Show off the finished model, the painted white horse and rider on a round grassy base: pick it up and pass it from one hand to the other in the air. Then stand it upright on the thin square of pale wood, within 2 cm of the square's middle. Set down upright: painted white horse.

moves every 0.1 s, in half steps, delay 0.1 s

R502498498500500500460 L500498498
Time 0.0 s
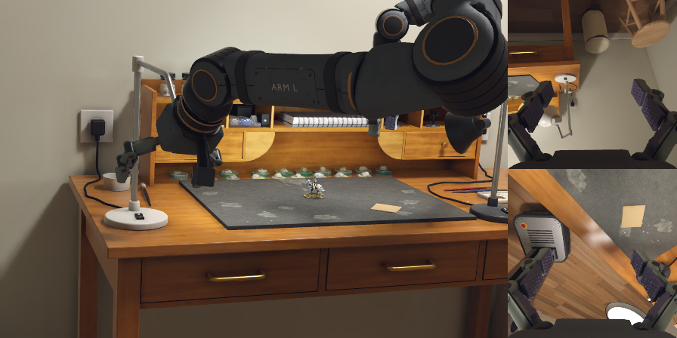C512 R577572690500600500544500590106e644471678 L473572548460573555412488453106e561518469

R496502512499504504460
R486508530500510512460
R472520555501514522460
R461530573504518531460
R451544592508520540471
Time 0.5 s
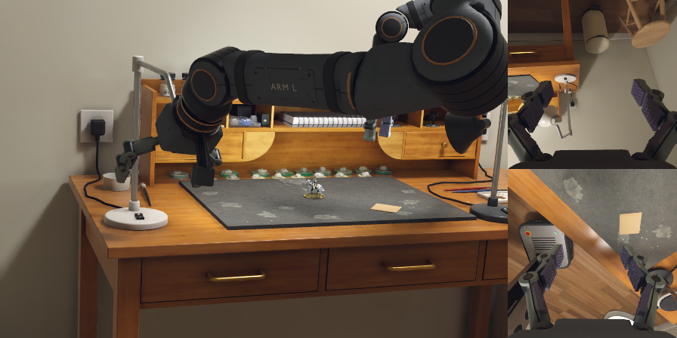C512 R574574696493600500549504587075e646476675 L473571548460573555412488453106e561518469

R445554605516522543500
R440566611522522546500 L502500498
R440576609528520542500
R444582597533514537500
R454582584536508529500
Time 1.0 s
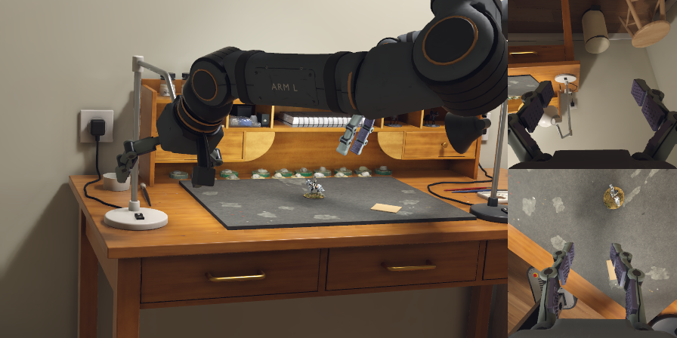C512 R563586717466593513558510581053e644500665 L474571548460573555412488453106e561518469

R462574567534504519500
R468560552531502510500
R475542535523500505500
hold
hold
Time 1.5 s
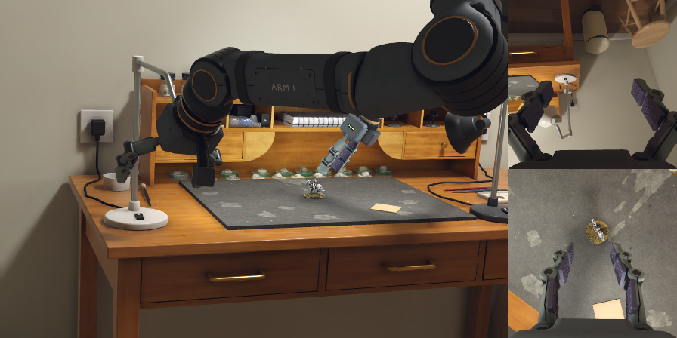C512 R555599729456584530559502581053e630515657 L473572548460573555412488453106e561518469

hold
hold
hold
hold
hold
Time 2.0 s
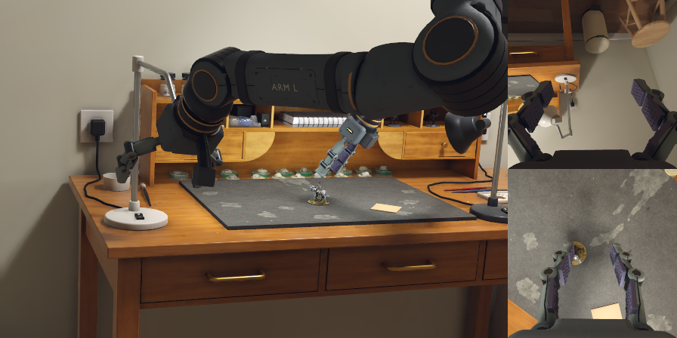C512 R555600730456584532559500581053e628516656 L474572548460573555412488453106e561518468

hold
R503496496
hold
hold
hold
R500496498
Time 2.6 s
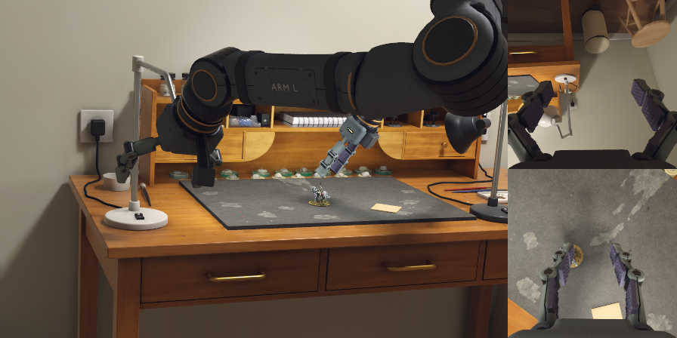C512 R555600730456584532559500581053e628516656 L474572548460573555412488453106e561518469

R508488489494502499500
R515480480490502499500
R517476466488502496500
R517478454493502493500
R514488443499500494500
R511498439505496495500
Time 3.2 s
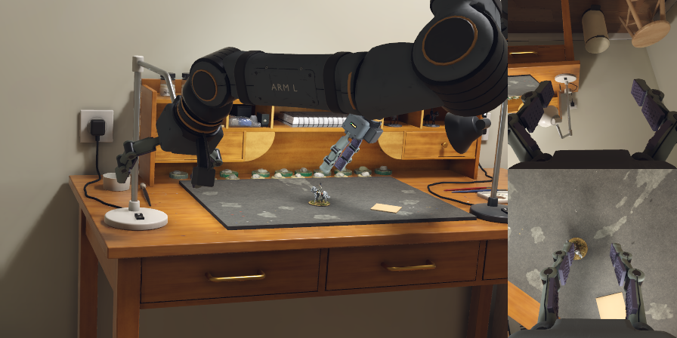C512 R557597725458586529560503580053e634514657 L474572548460573555412488453106e561518469

R502512444508494501500
R492520454509494507500
R492518473
hold
R499502494
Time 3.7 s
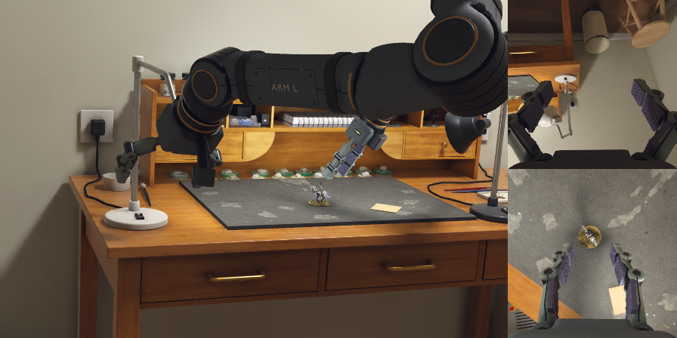C512 R557599716457584531558500581053e639515652 L474572548460573555412488453106e561518469

hold
hold
R502498498
R495510503
R486530510
R475546517500498502500
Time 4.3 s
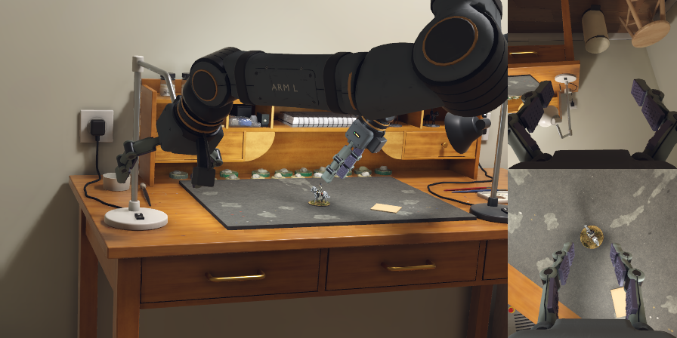C512 R557601715456584531558500582053e639516652 L474572548460573555412488453106e561518469

R473552518
R474548514
R480538511
R487524506
hold
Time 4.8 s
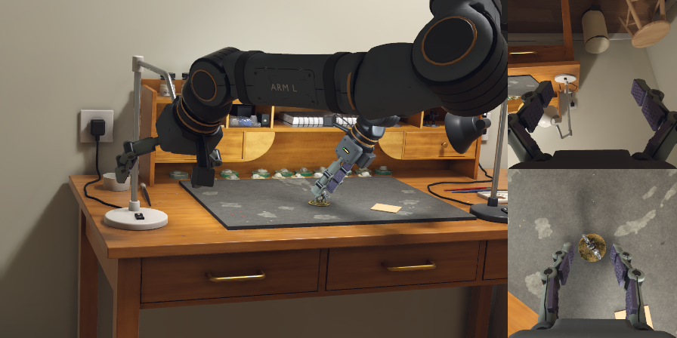C512 R552610719455584531557501582053e626521650 L473572548460573555412488453106e561518469

hold
hold
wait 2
R500498498500500500460
R502498498500500500460
R502498498500500500460
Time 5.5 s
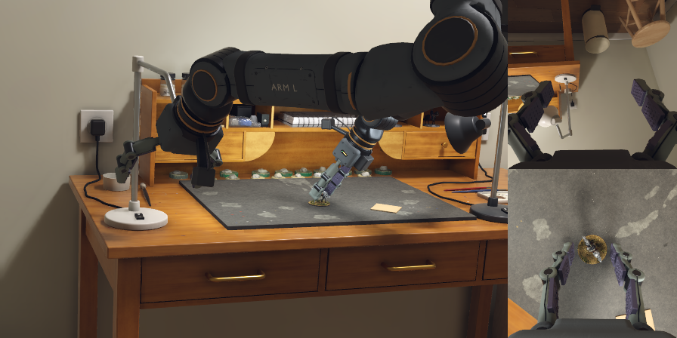C512 R551611719455584531557500582052e624522650 L473572548460573555412488453106e561518469

R502498498500500500460
R502498498500500500469
hold
hold
hold
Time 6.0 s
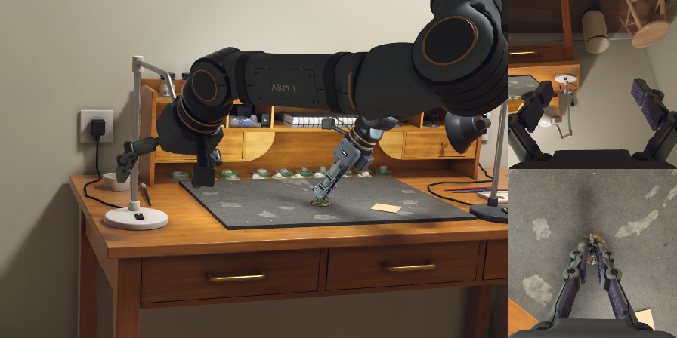C512 R551611719455584531557500582012e624522650 L473572548460573555412488453106e561518469

R500492500
R500480500
R500466500
R500456498
R503460496
hold
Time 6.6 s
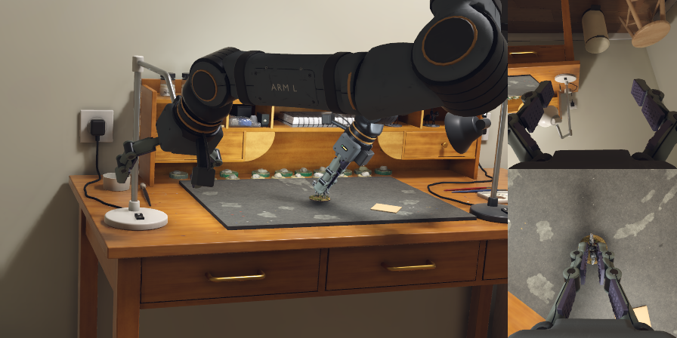C512 R551608719455584531557500582012e627521650 L473572548460573555412488453106e561518469

hold
R500494500
hold
hold
hold
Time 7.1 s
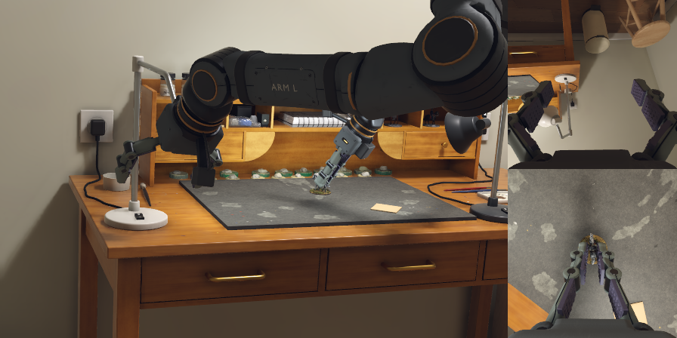C512 R551604719455584531557500582012e629520651 L473572548460573555412488453106e561518469

R481484491502490498500
R460472482503478496500
R434458466501464494500
R418448452501454492500
R406440436499446492500 L500498498
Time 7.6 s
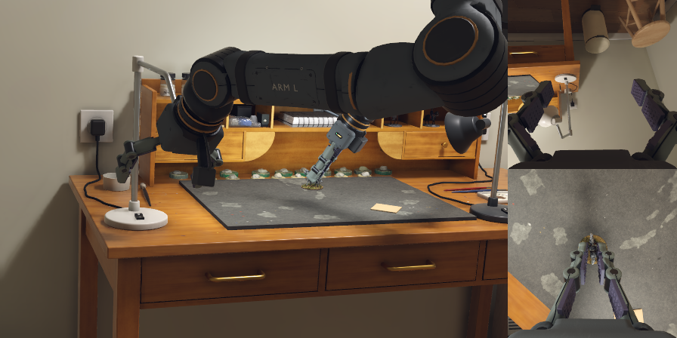C512 R544600716454585526546498589012e627520651 L474572548460573555412488453106e561518469

R398432425499440492500
R397428415497436492500
R400424407499432492500
R405422404499432492500
R411420404501432494500
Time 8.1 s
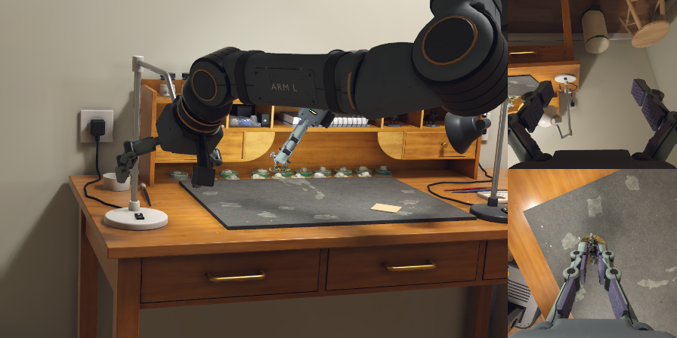C512 R524587701452588506506497600012e618522651 L473572548460573555412488453106e561518468

R414418407501432496500
R416416407498432498500
R419420406498432500500
R425424404498432502500
R434432410497436504500
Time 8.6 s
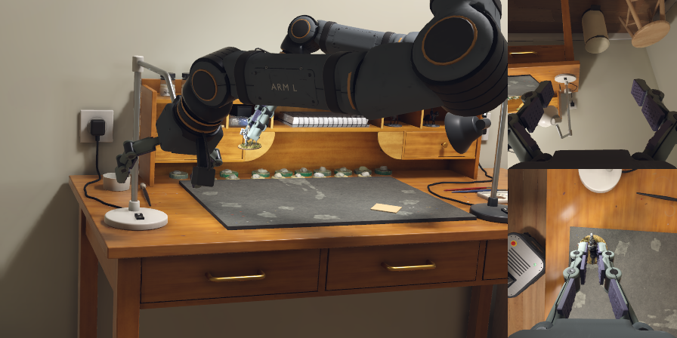C512 R507572682457589485460496592012e602523648 L473572548460573555413488453106e561518468

R445438419497442506500
R456444437497452506500
R468452453499462504500
R480466471500476502500
hold
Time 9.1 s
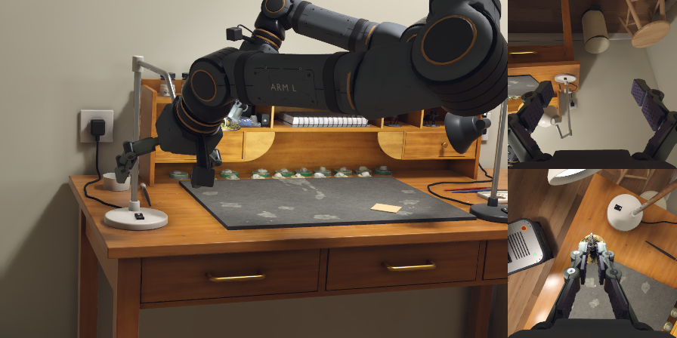C512 R497560668463588470431495572012e588521645 L473572548460573555412488453106e561518468

hold
hold
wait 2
R502504500e498506500 L502504500e499508504
R502516500e498516500 L502516500e499520504
R502530500e498532500 L502530500e500534502
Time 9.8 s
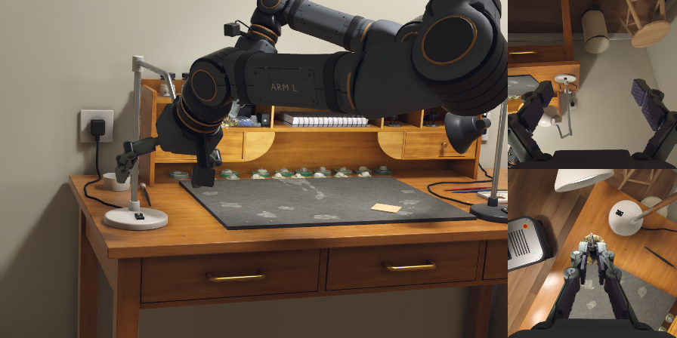C512 R496559667464588468428496570012e586521644 L473572548460573555412488453106e561518468

R502544500e500546500 L502544498e500548502
R502556500e500554500 L502558498e501558506
R502566498e500558498 L502566498e503564510
R502564498e500558498 L502564500e503564508
R502562498e500558498 L502562500e501562508
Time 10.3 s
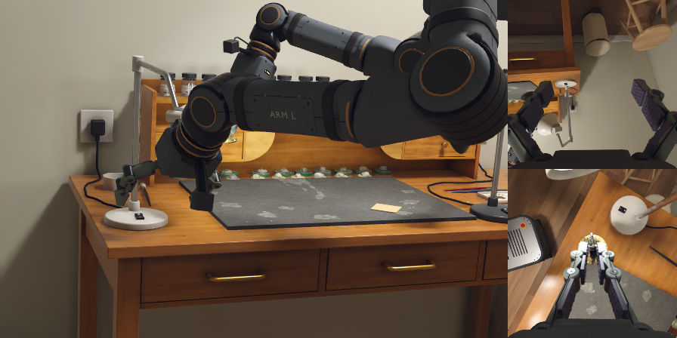C512 R496569667464588468428495570012e586529644 L473581548460573555412488453106e561527469

R502558500e498556500 L502558500e499560504
R504556501e498556500 L502556498e499560504
R502552500e498556500 L502552498e498558502
R502552500e498556500 L502552498e498556500
R502554498e498556500 L502554500e500558502
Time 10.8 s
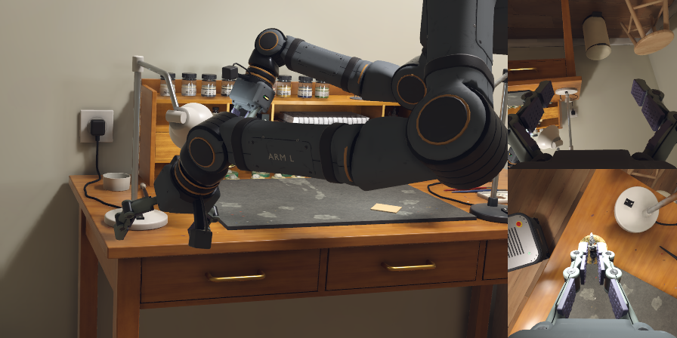C512 R496581667464588468428495570012e586541644 L473594548460573555412488453106e562539470

R502554498e498556500 L502556500e499560504
R502556498e498556500 L502556500e499560504
R502554500e498556500 L502554498e498558502
R502554500e498556500 L502554498e498558502
R502554500e498556500 L502554498e498558502
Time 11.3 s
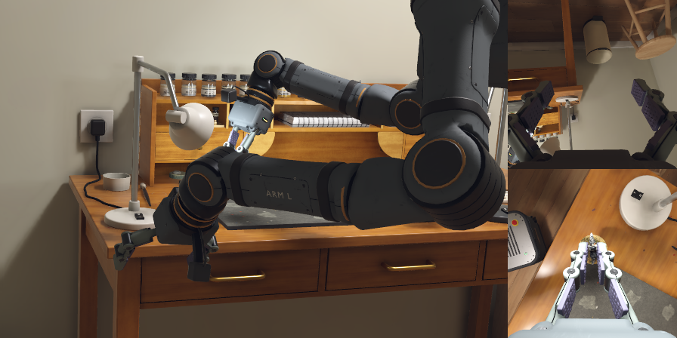C512 R496592667464588468428496570012e586552644 L473605548460573555412488453106e562550470

R502550500e498556502 L502550500e498556500
R502540500e498554502 L502540500e493552493
R502526500e498540502 L502526500e495536495
hold
hold
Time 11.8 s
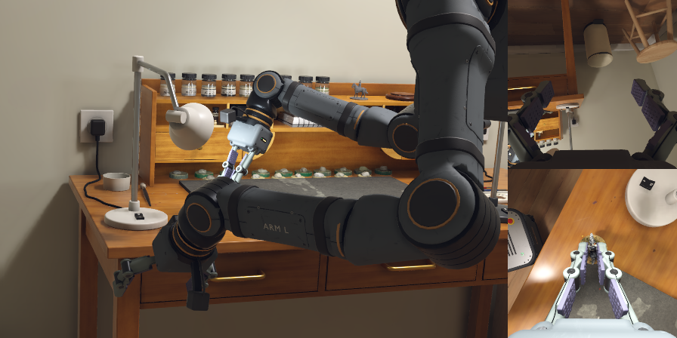C512 R496602667464588468428496570012e586563644 L474615548460573555412488453106e561561468

R502500498
hold
hold
R495506477498494502500 L499498508499508506460
R489514452494486501500 L495494520498518512460
R480520426492480501500 L495492534495528518460
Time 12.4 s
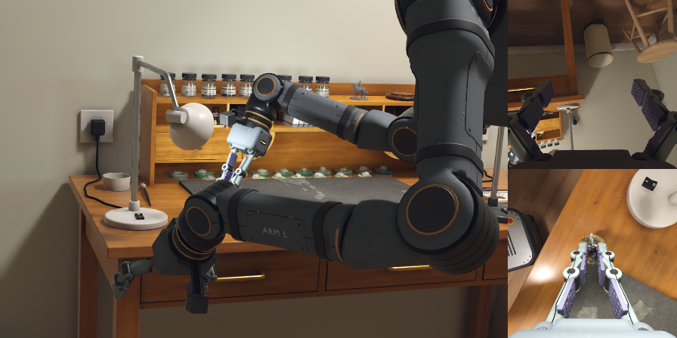C512 R495603666464587467427496569012e586564644 L473615548460573556412486455106e561561469

R478522414490476501500 L494488542495536521500
R478518414490476503500 L495486552494542527460
R482514425490478503500 L494484556495548532460
R489506450 L495486562495552536460
R496502473496492501500 L497486564495552538472
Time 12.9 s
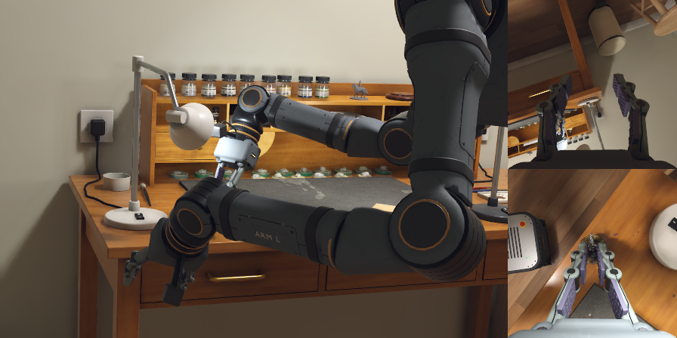C512 R491607650469584456418499557012e581565637 L472613558464569563407469481053e560567476

L501488567495552538500
L505490567497552538500
L506492570499552538500
L508492572499552538500
L510492572498552540500
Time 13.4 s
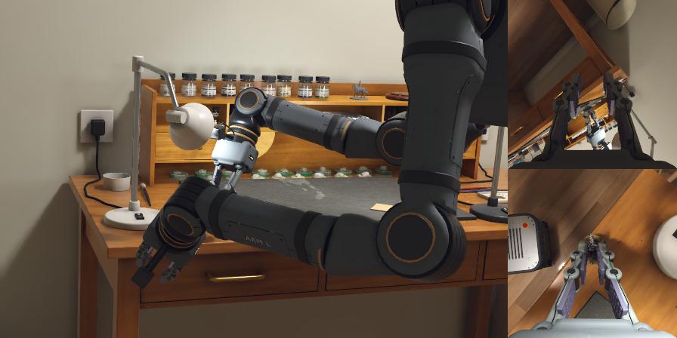C512 R491608648470584455416500555012e579565635 L472612571472562573417446514032e559572488

L510492574500550542500
L510492572500550542500
L510494570500548542500
L509494566500548544500
L509494562500546544500
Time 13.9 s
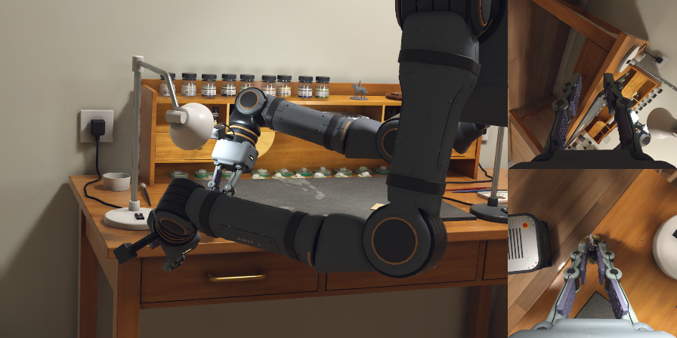C512 R491608648470584455416500555012e579565635 L473611586482556581446426539032e557576502

L510494558499546546500
L508494556499546546500
L509494552499546546500
L507494549499546546500
L508494546499546546500
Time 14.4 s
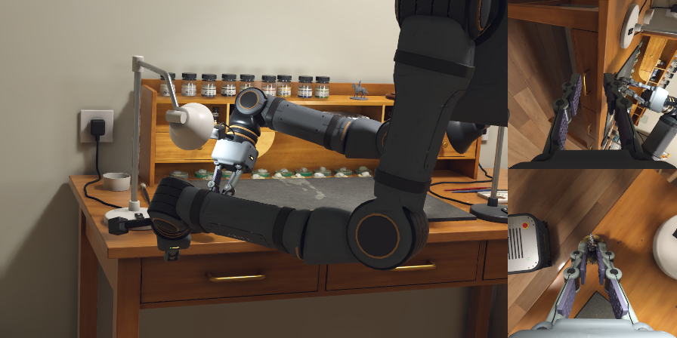C512 R491608648470584455416500555012e580565635 L475610598492552585487415551032e553576513

L508494544501544547500
L510492544501544547500
L510492544501544547500
L510494542502546545500
L510494542504546545500
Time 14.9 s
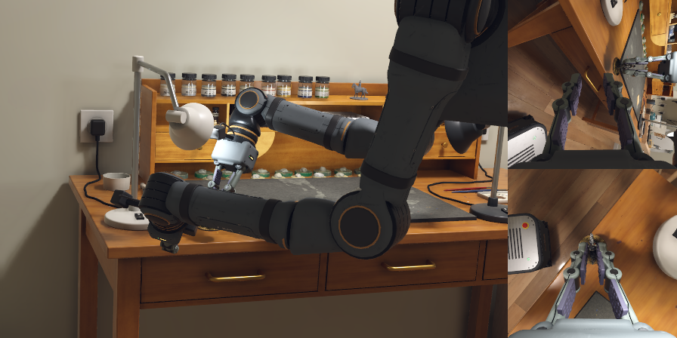C512 R491608648470584455416500555012e580565635 L476609607502550586530417547032e548575521

L510494542504546545500
L510494540505544547500
L511494538505544547500
L511494538505544547500
L509494536508544546500
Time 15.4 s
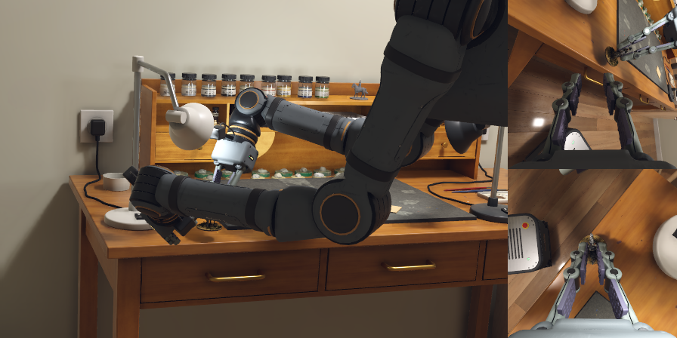C512 R491608648470584455416500555012e580565635 L478609616513550585567432529032e543573529

L509496536508544546500
L509496536508544546500
L509494534508544546500
L510494532508546546500
L508496529508546546500
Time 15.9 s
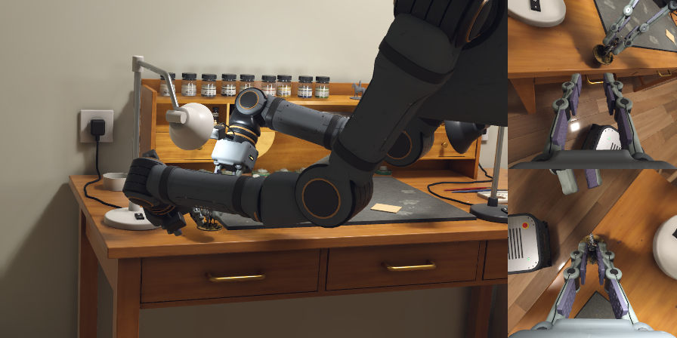C512 R491608648470584455416500555012e580565635 L479608623524551582590457501032e537569536

L508498527508546546500
L507498525508544544500
L507498521508542540500
L506496515507538535500
L507498511506532529500
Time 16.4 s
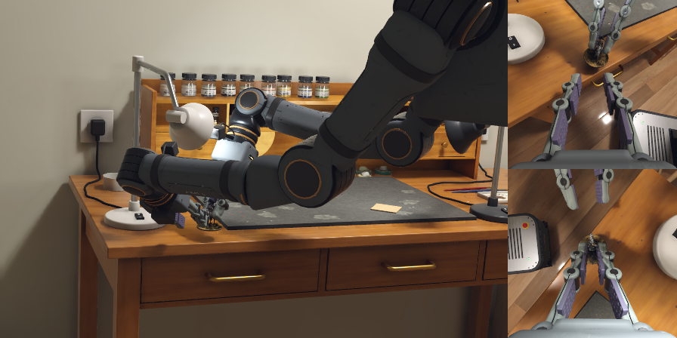C512 R491608648470584455416500555012e580565635 L481608629533555577594486470032e531563542

L505496509505526523500
L505496505502518514500
hold
L502498498
hold
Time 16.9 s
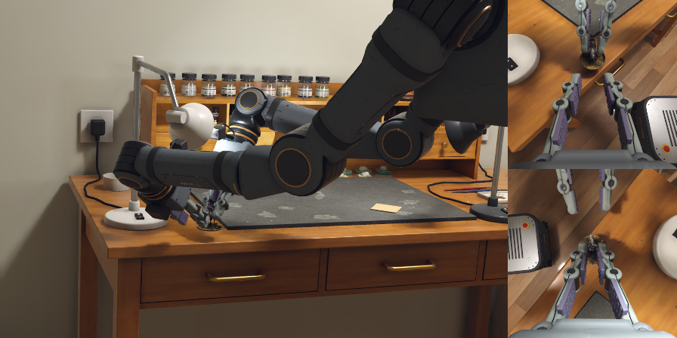C512 R491608648470584455416500555012e580565635 L481608630536558573590499456032e528560545

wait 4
L503496496
hold
hold
L503496496
hold
hold
hold
R500508500
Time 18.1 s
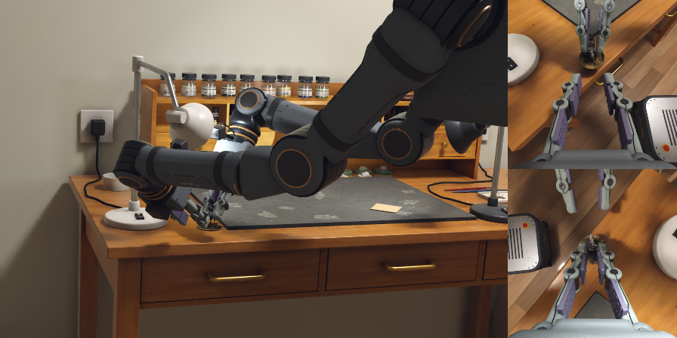C512 R491608648470584455416500555012e580565635 L481608630536558573590498456032e528560545

R500520502
R500528502
R500526502500500500500
R500522500
R500516500
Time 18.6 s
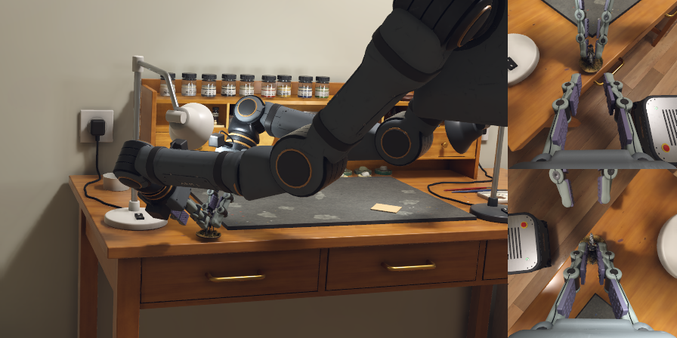C512 R490612649470584454416500555012e579565635 L481608630536558573590498456032e528560545

hold
hold
R502502498
hold
hold
R502502498500500498523
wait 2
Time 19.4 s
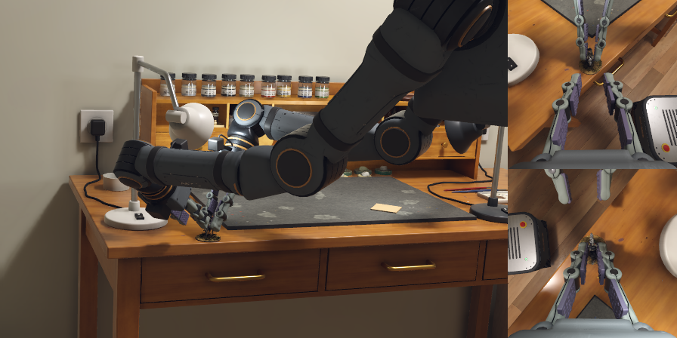C512 R490614649470584454416500555012e579565636 L481608630536558573590499456032e528560545

hold
hold
R502496498
R505484505 L504498503502500500500
R512466516 L502498512504500503500
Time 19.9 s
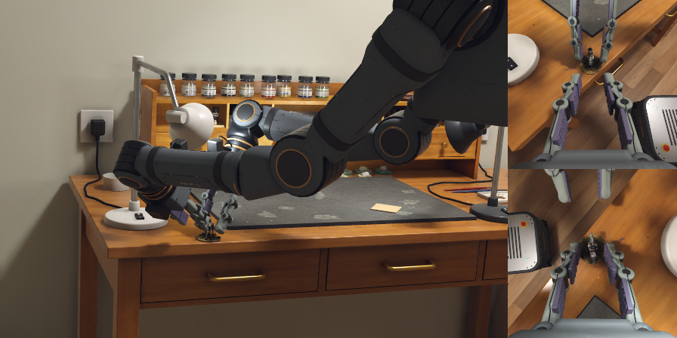C512 R490614649471584454416501555035e579565636 L481608630536558573590499456032e528560545

R523440523498502502500 L502500514
R537416521496506501500 L503498510
R549404497492512501500 L503498505
R557402458490518499500
R557408425492522497500
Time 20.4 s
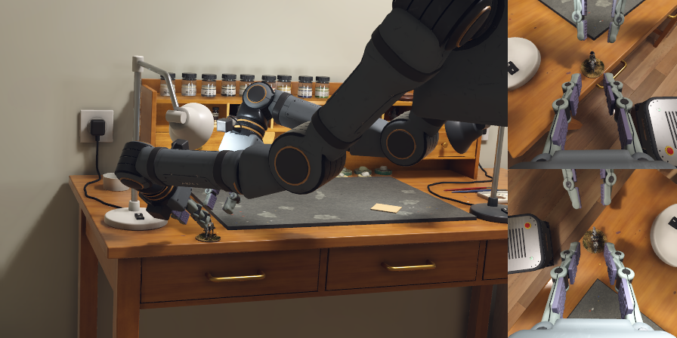C512 R495603652468583454418501557035e584566639 L481608632536557573590500456032e528560546

R551416410503522496500
R540426415507520497500
R533436428508520499500
R523450449504516501500
hold
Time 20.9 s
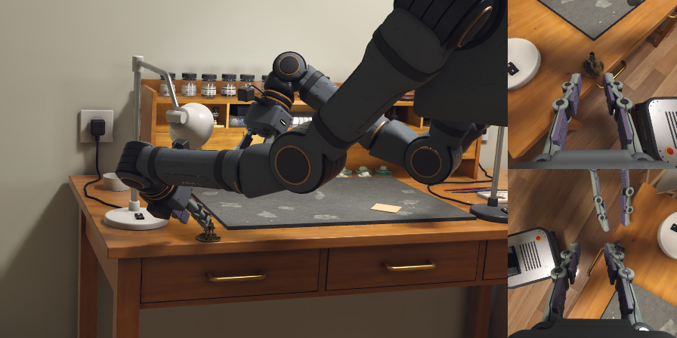C512 R504586638463584460428500569035e593572629 L482608632536557574590500456032e528559546

hold
hold
hold
hold
L512514516
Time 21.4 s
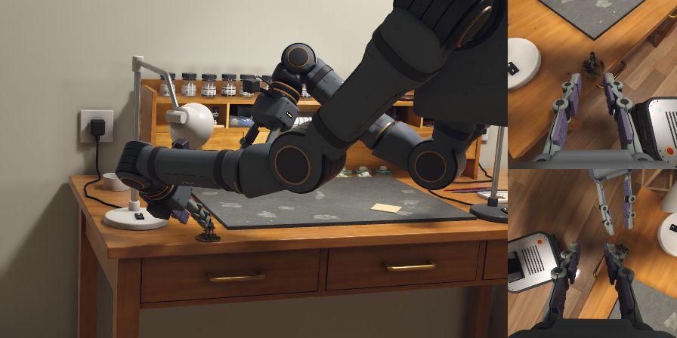C512 R506583634461584462431500572035e593573625 L481608632536558573590500456032e528559546

L521528535
R502498498 L526536546
L526534546
L519526535500500500500
L515518522
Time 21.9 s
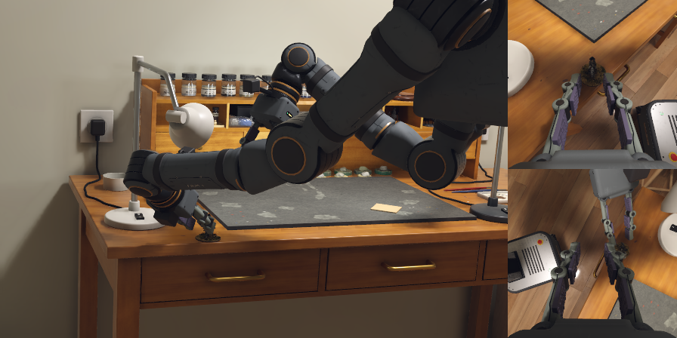C512 R506583634461584462431500572035e593573625 L485613639536557574590500456032e526556550

L508508511
hold
hold
hold
L502498498500500500475
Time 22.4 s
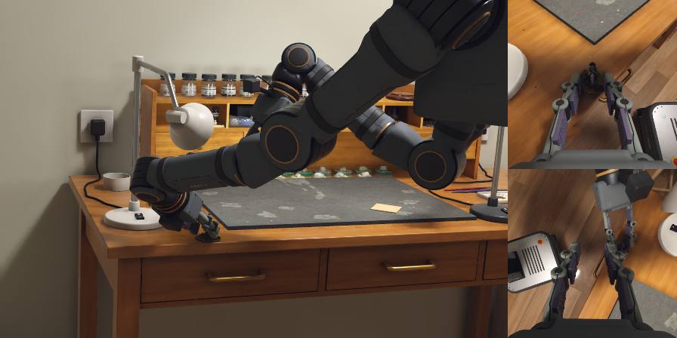C512 R506583634461584462431500572035e593573625 L486616642536557574590500456032e525553553

hold
hold
hold
L503496496
hold
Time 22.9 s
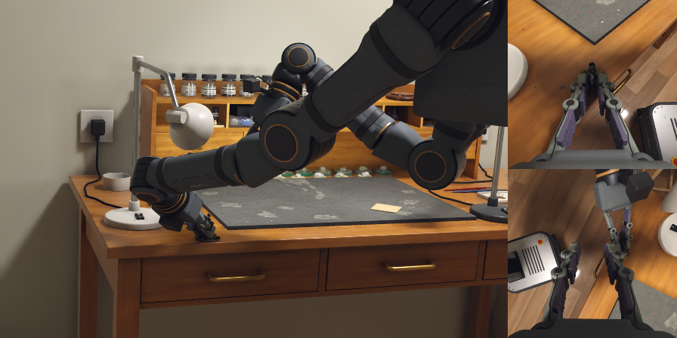C512 R506583634461584462431500572035e593573625 L486616642536557574590500456013e524553553

L503494496
L501486494
L497476490
L496462483
L495456479
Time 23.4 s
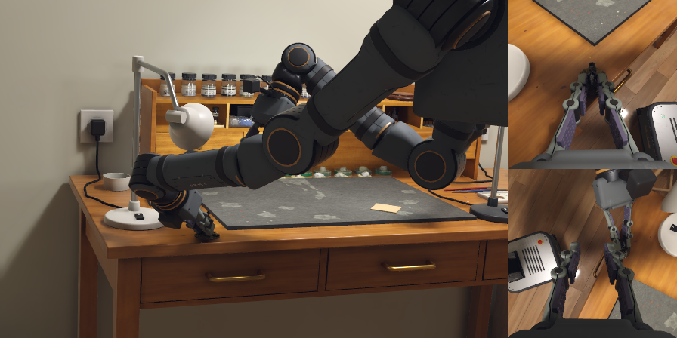C512 R506583634461584462431500572035e593573625 L486614641536557573590500456013e525554552

L497464481
hold
hold
hold
hold
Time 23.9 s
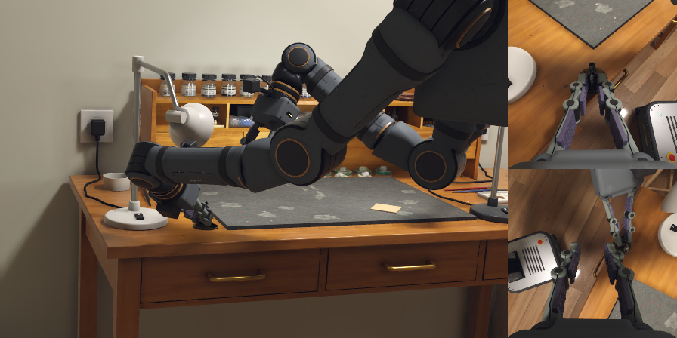C512 R506583634461584462431500572035e593573625 L485609639536557573590500456013e528557550

hold
R500494498500500500496 L503482478507506495500
L506470458512512490500
R500494498 L518458434512522488500
L531454422508532489500
R503496496 L541452425500540498500
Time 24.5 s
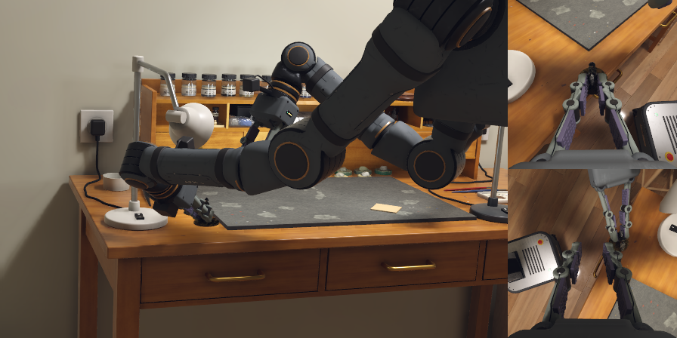C512 R506582634461584462431500572031e593573625 L485606634542553574587498451013e528559547

L539450437495542505500
L533456452492538511500
L521464467494532511500
L513476480497522508500
hold
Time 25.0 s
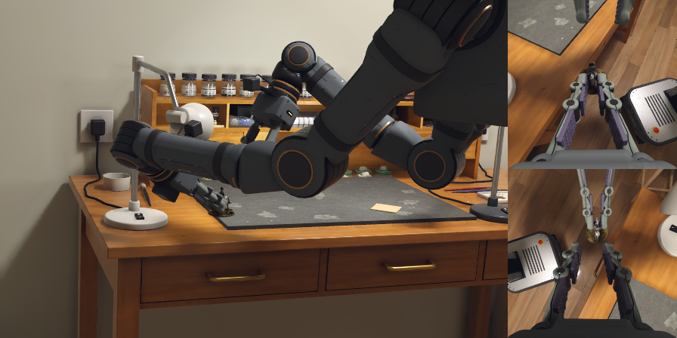C512 R506582634461584462431500572031e593573625 L492597622557556560573499432013e529560545

hold
L502496498
hold
hold
R491518491
R482538481
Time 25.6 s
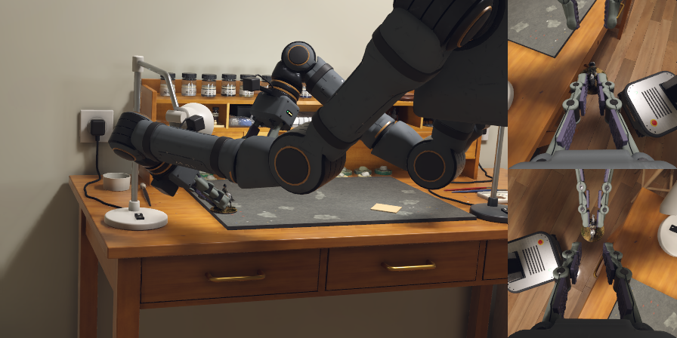C512 R506582634461584462431500572031e593573625 L492595621559557557569500428013e528560546

R477550475502502500500
R478550473
R481542477
R486534482
R492520489
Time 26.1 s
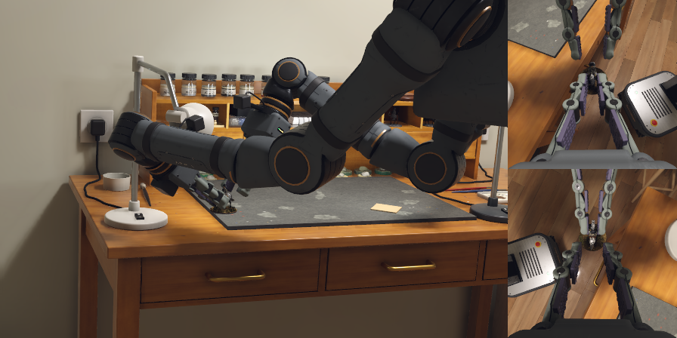C512 R502591630461584463431500573031e591574617 L492596621559557557569500428013e528560546

hold
hold
hold
hold
R502498500500500500476
hold
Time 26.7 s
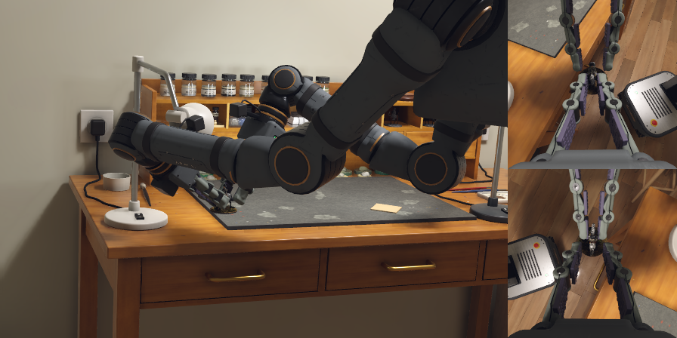C512 R500593629460584463431500573031e591574615 L492595621559557557569500428013e528560546

hold
hold
hold
hold
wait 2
L502498498500500502523
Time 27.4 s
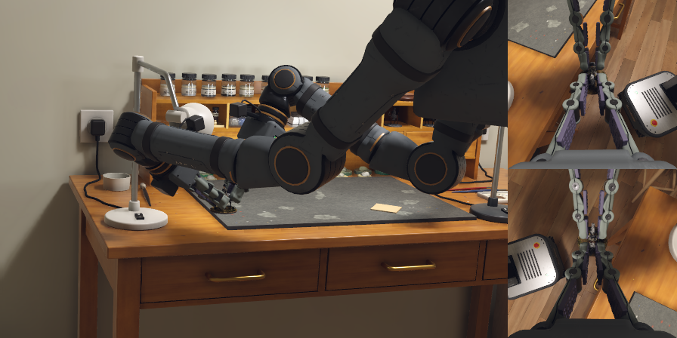C512 R500594629461584463431500573009e591574615 L492595621559557557569500428013e528560546

hold
hold
L502498498500500500500
hold
hold
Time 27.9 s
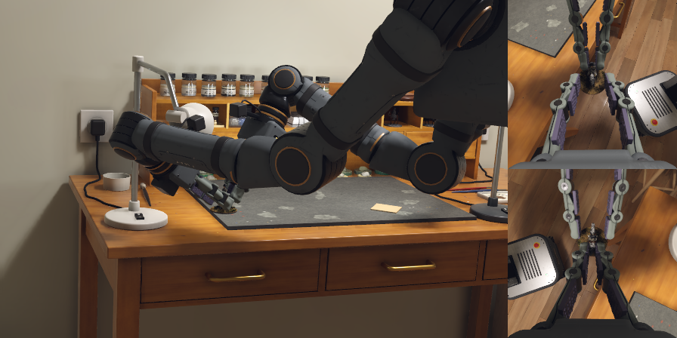C512 R500594629461584463431500573009e591574615 L492596621559557557569500428036e528560546

L493490491
L481476477
L465462465
L456454455
L452452451
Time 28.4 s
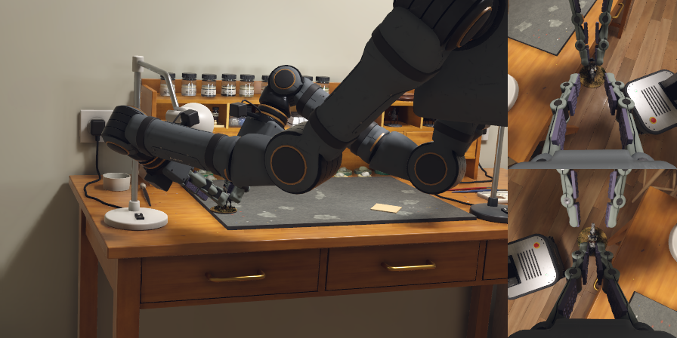C512 R500594629461584463431500573009e591574615 L489592618559557557569501428036e526559544

L458454454
L467462465
R502498498 L481476479
hold
hold
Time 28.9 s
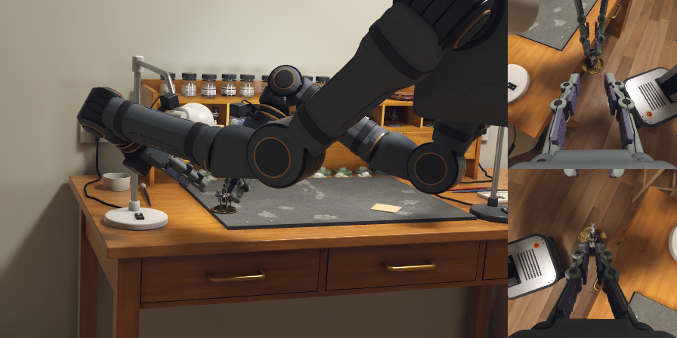C512 R500594629461584463431500573009e591574615 L481585611559557557569500428036e520557540

L502498498
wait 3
R507506509500508498500
R511514522501518496500
R519524537501528492500
R524528546499536490500
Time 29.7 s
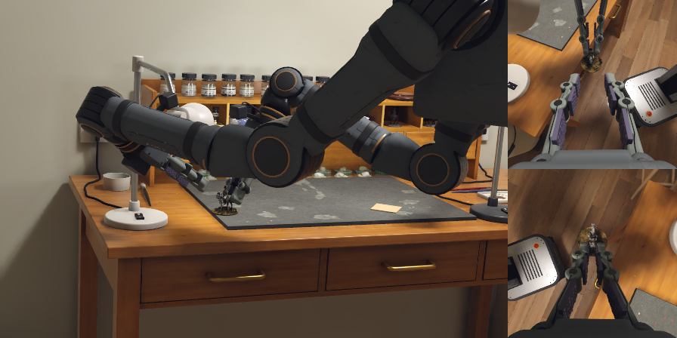C512 R501595631460585465435501576009e592574616 L481585611559557557569500428036e520557540

R529532555499542490500
R532534559501546490500
R534532559501546490500
R533530553501544492500
R528524546501538494500
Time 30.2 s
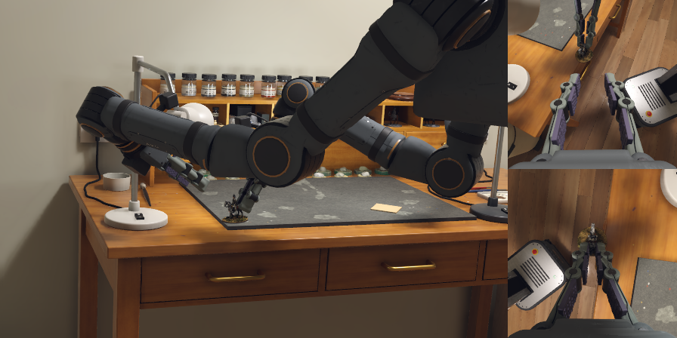C512 R507602642458588477460504592009e600576621 L481585611559557557569500428036e520557540

R523518538501530496500
R515510524502520498500
hold
hold
hold
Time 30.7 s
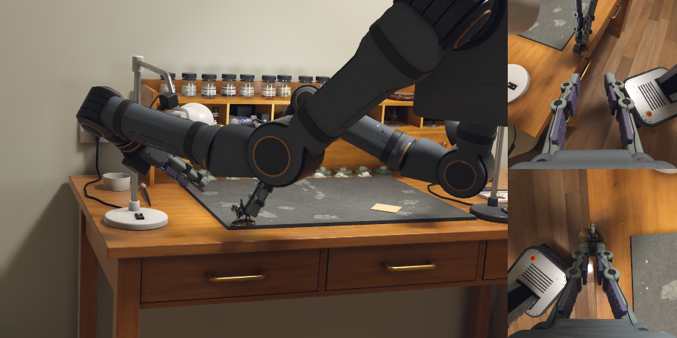C512 R510605648456589485477505597009e606576624 L481585611559557557569500428036e520557540

R502498498
hold
R502494498 L502494498
R502484498e496486501 L502484498e496482501
R502468498e496470501 L502470498e496466501
R502452498e495454503 L502452498e496450501
R502436498e493446505 L502436498e496444501
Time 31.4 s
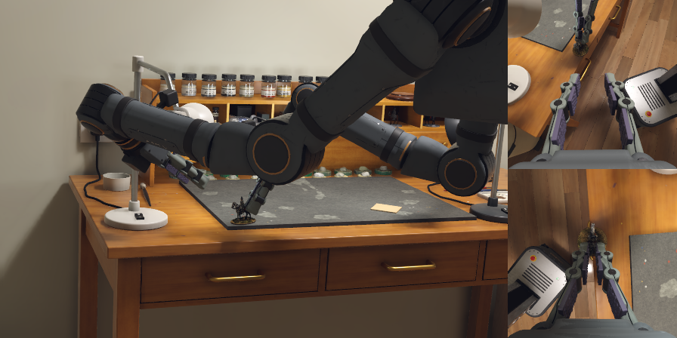C512 R510603648456589486477504597009e606574624 L481583611559557557569500428036e520555540

R502434498e493444505 L502432498e496442501
R500436498e493444503 L502436498e496442501
R500442498e493444503 L502442498e496442501
R500444498e496444501 L502444498e496442501
R502442498e495444503 L502442498e496442501
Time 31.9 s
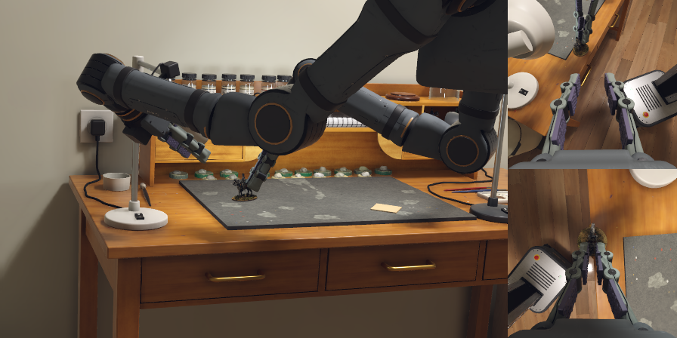C512 R510591648456589486477504597009e606564624 L481571611559557557569500428036e520544540

R502442498e495444503 L502442498e496442501
R502442498e495444503 L502444498e496442501
R502444498e495444503 L502444498e496442501
R502444500e496444501 L502446498e496442501
R502452498e498444502 L502450498e498442502
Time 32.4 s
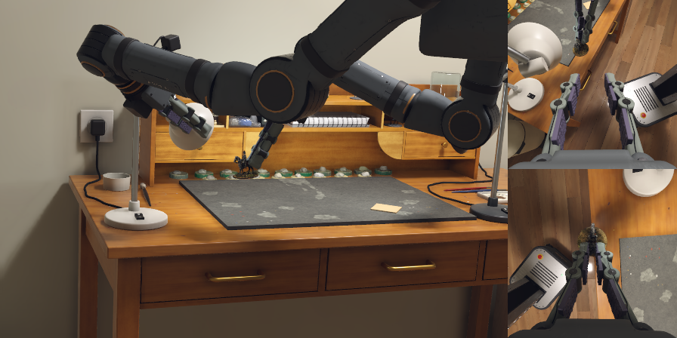C512 R510580648457589486477504597009e606553624 L481560611559557557569500428036e520533540

R502464498e498452500 L503464496e498450500
hold
hold
R500496498500500500500
hold
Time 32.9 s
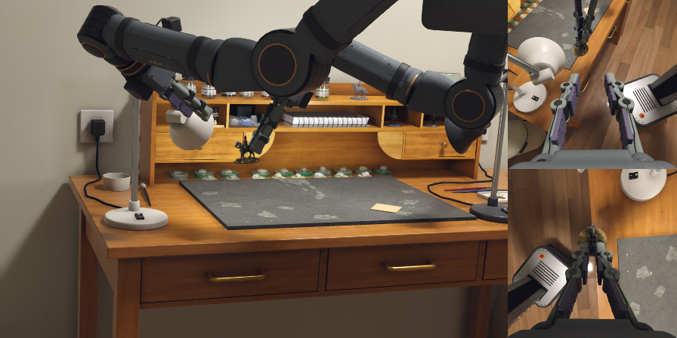C512 R510574648457589485477504597009e607544623 L481553611559557557569500428036e520525540

hold
L502496498
R502496500
R509500507500508500500
R518506519500518498500
R528512530500532498500
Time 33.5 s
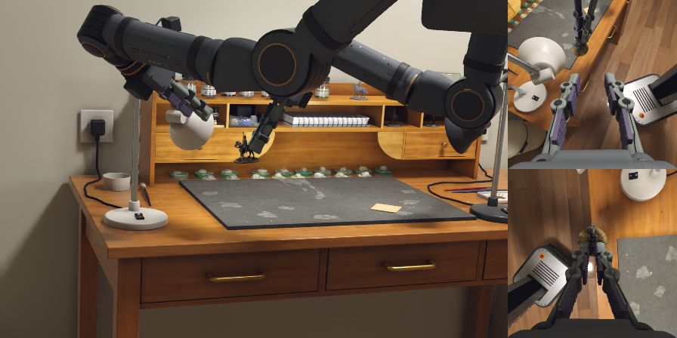C512 R510574648457589486477505597009e607544624 L481553611559557557569500428036e520525540

R537514540501542496500
R549516551500552498500
R558518559503558496500
R568522564505562497500
R571524567505564497500
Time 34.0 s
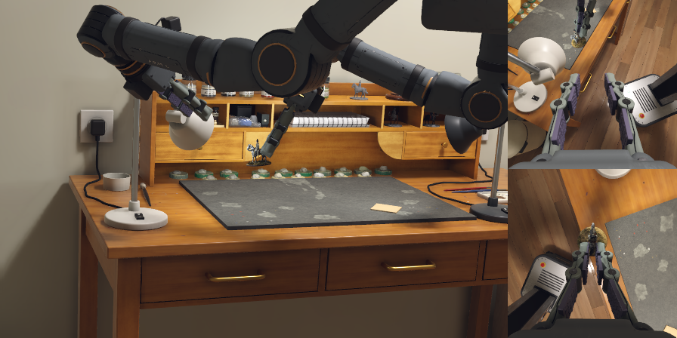C512 R518577657456590499506505600009e616544627 L481553611559557557569500428036e520525540

R575528569505564497500
R577528568504564499500
R579530568504566499500
R581530566506566499500
R582530564506566499500
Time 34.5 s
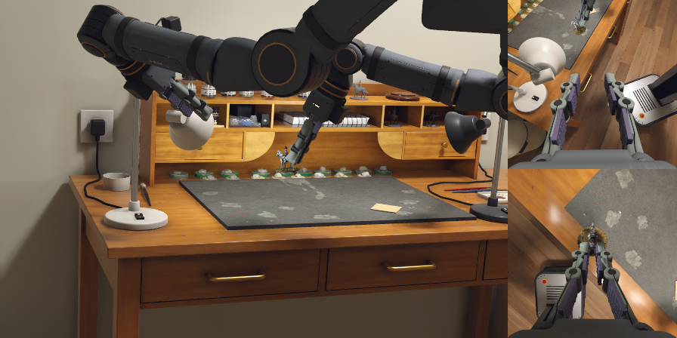C512 R533583671462591519549502587009e631540633 L481553611559557557569500428036e520525540

R584530564506564499500
R584530564506566499500
R581530566508566501500
R582530564508566501500
R584532564508566501500
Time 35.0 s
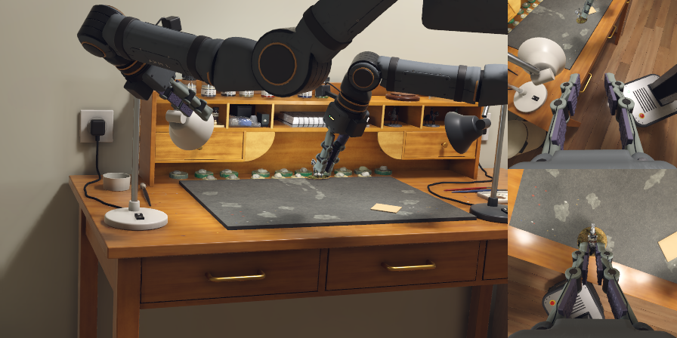C512 R549589684476590537583499556009e640534639 L481553611559557557569500428036e520525540

R588532563508566501500
R594532564508564501500
R596532562508564501500
R596530562510564501500
R591526557510560501500
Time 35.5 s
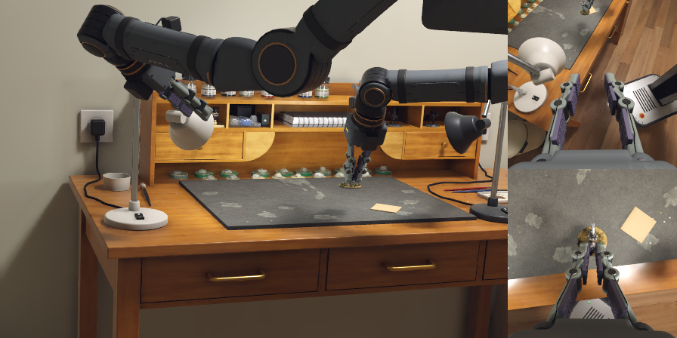C512 R566597698494587548599498515009e645530644 L481553611559557557569500428036e520525540

R581522552510554501500
R571516542508546501500
R560512535508538501500
R541504522506526501500
hold
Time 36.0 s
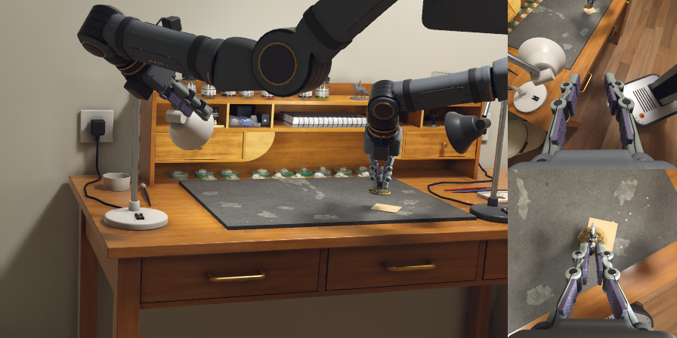C512 R582602709512585552598500478009e646527648 L481553611559557557569500428036e520525540

hold
hold
R500498498
R500498498
R500504498
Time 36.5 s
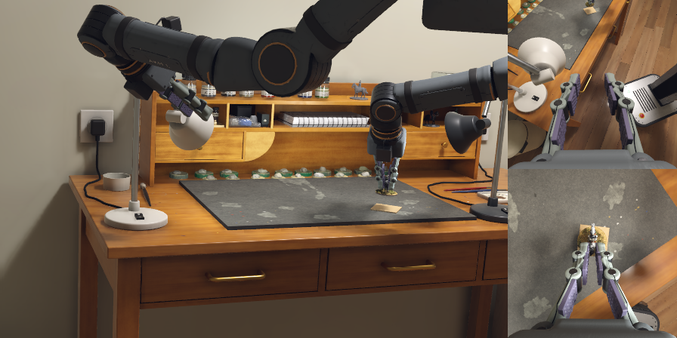C512 R585602710515584552596500472009e646526648 L481553611559557557569500428036e520525540

R502518500
R504532501
R506540501
R504538501
R504532499
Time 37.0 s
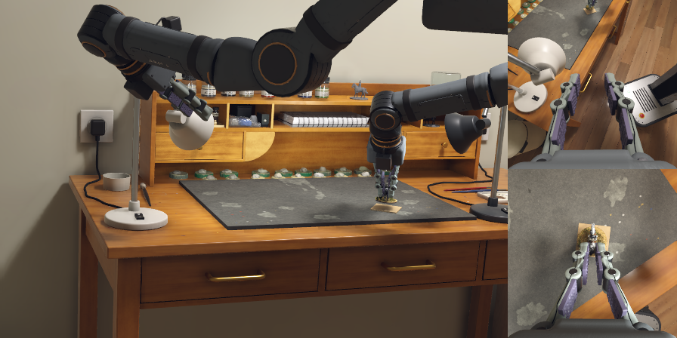C512 R585607711515584552596500472009e644529646 L481553611559557557569500428036e520525540

R502522498
R502512498
hold
hold
hold
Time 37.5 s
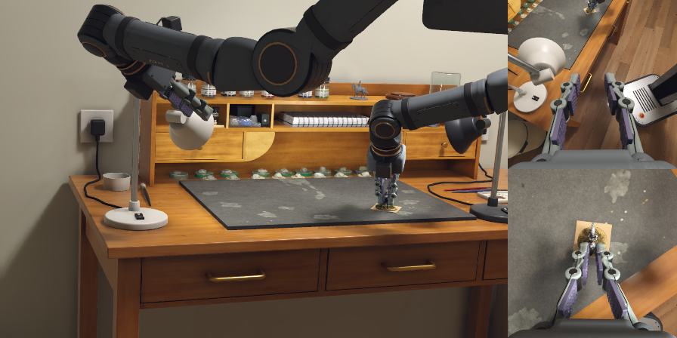C512 R586611711515584553596500472009e642531644 L481553611559557557569500428036e520525540

R500502498500500500527 L500498500
hold
hold
hold
hold
hold
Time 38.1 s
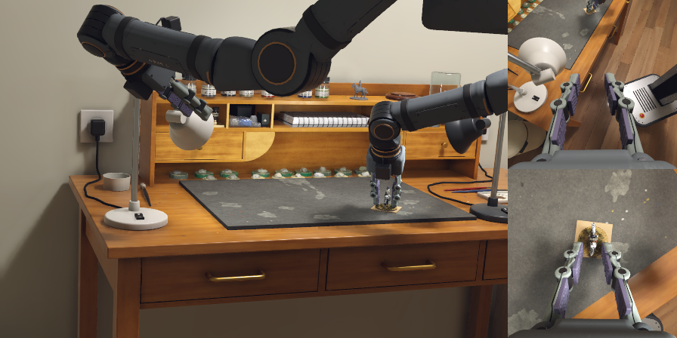C512 R585612711515584552596500472034e642532643 L481553611559557557569500428036e519525540

R503494496
R500482488
R495464477
R491444464
R488428454
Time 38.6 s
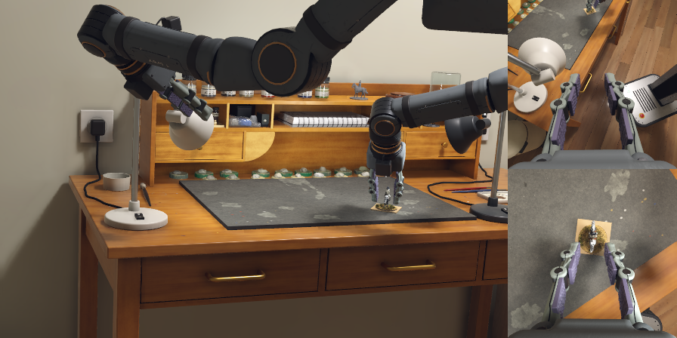C512 R585610710515584552596500472036e643531644 L481553611559557557569500428036e520525540

R487418448
R488414446
R487420450
R488430456
R492450469
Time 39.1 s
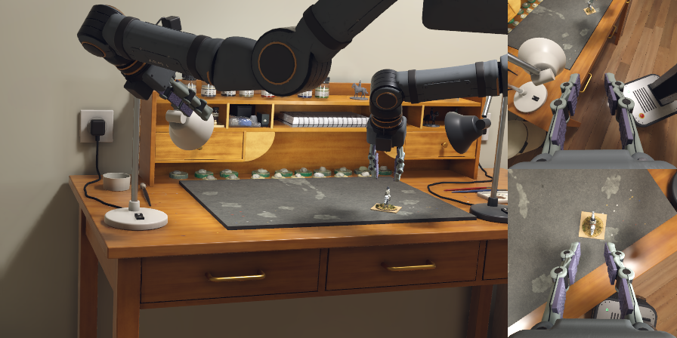C512 R582593699515584553596501472036e649525646 L481553611559557557569500428036e519525540

hold
hold
hold
hold
hold
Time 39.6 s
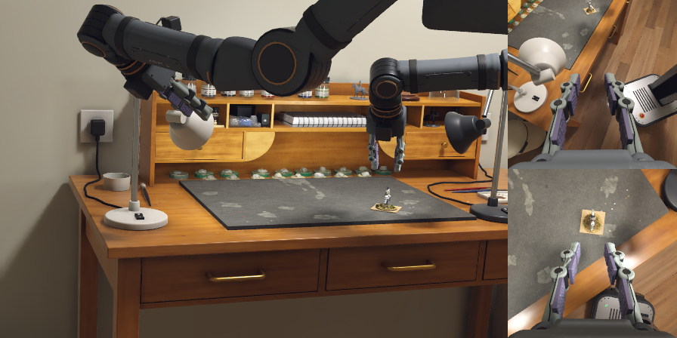C512 R581589697515584552596500472036e650524648 L481553611559557557569500428036e519525540

hold
hold
hold
hold
hold
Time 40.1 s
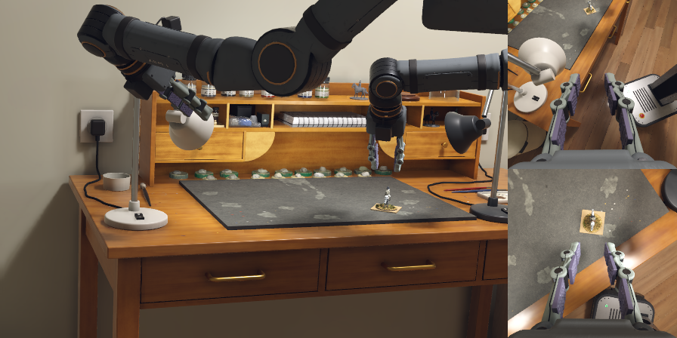C512 R581589697515584552596500472036e650524648 L481553611559557557569500428036e520525540

done
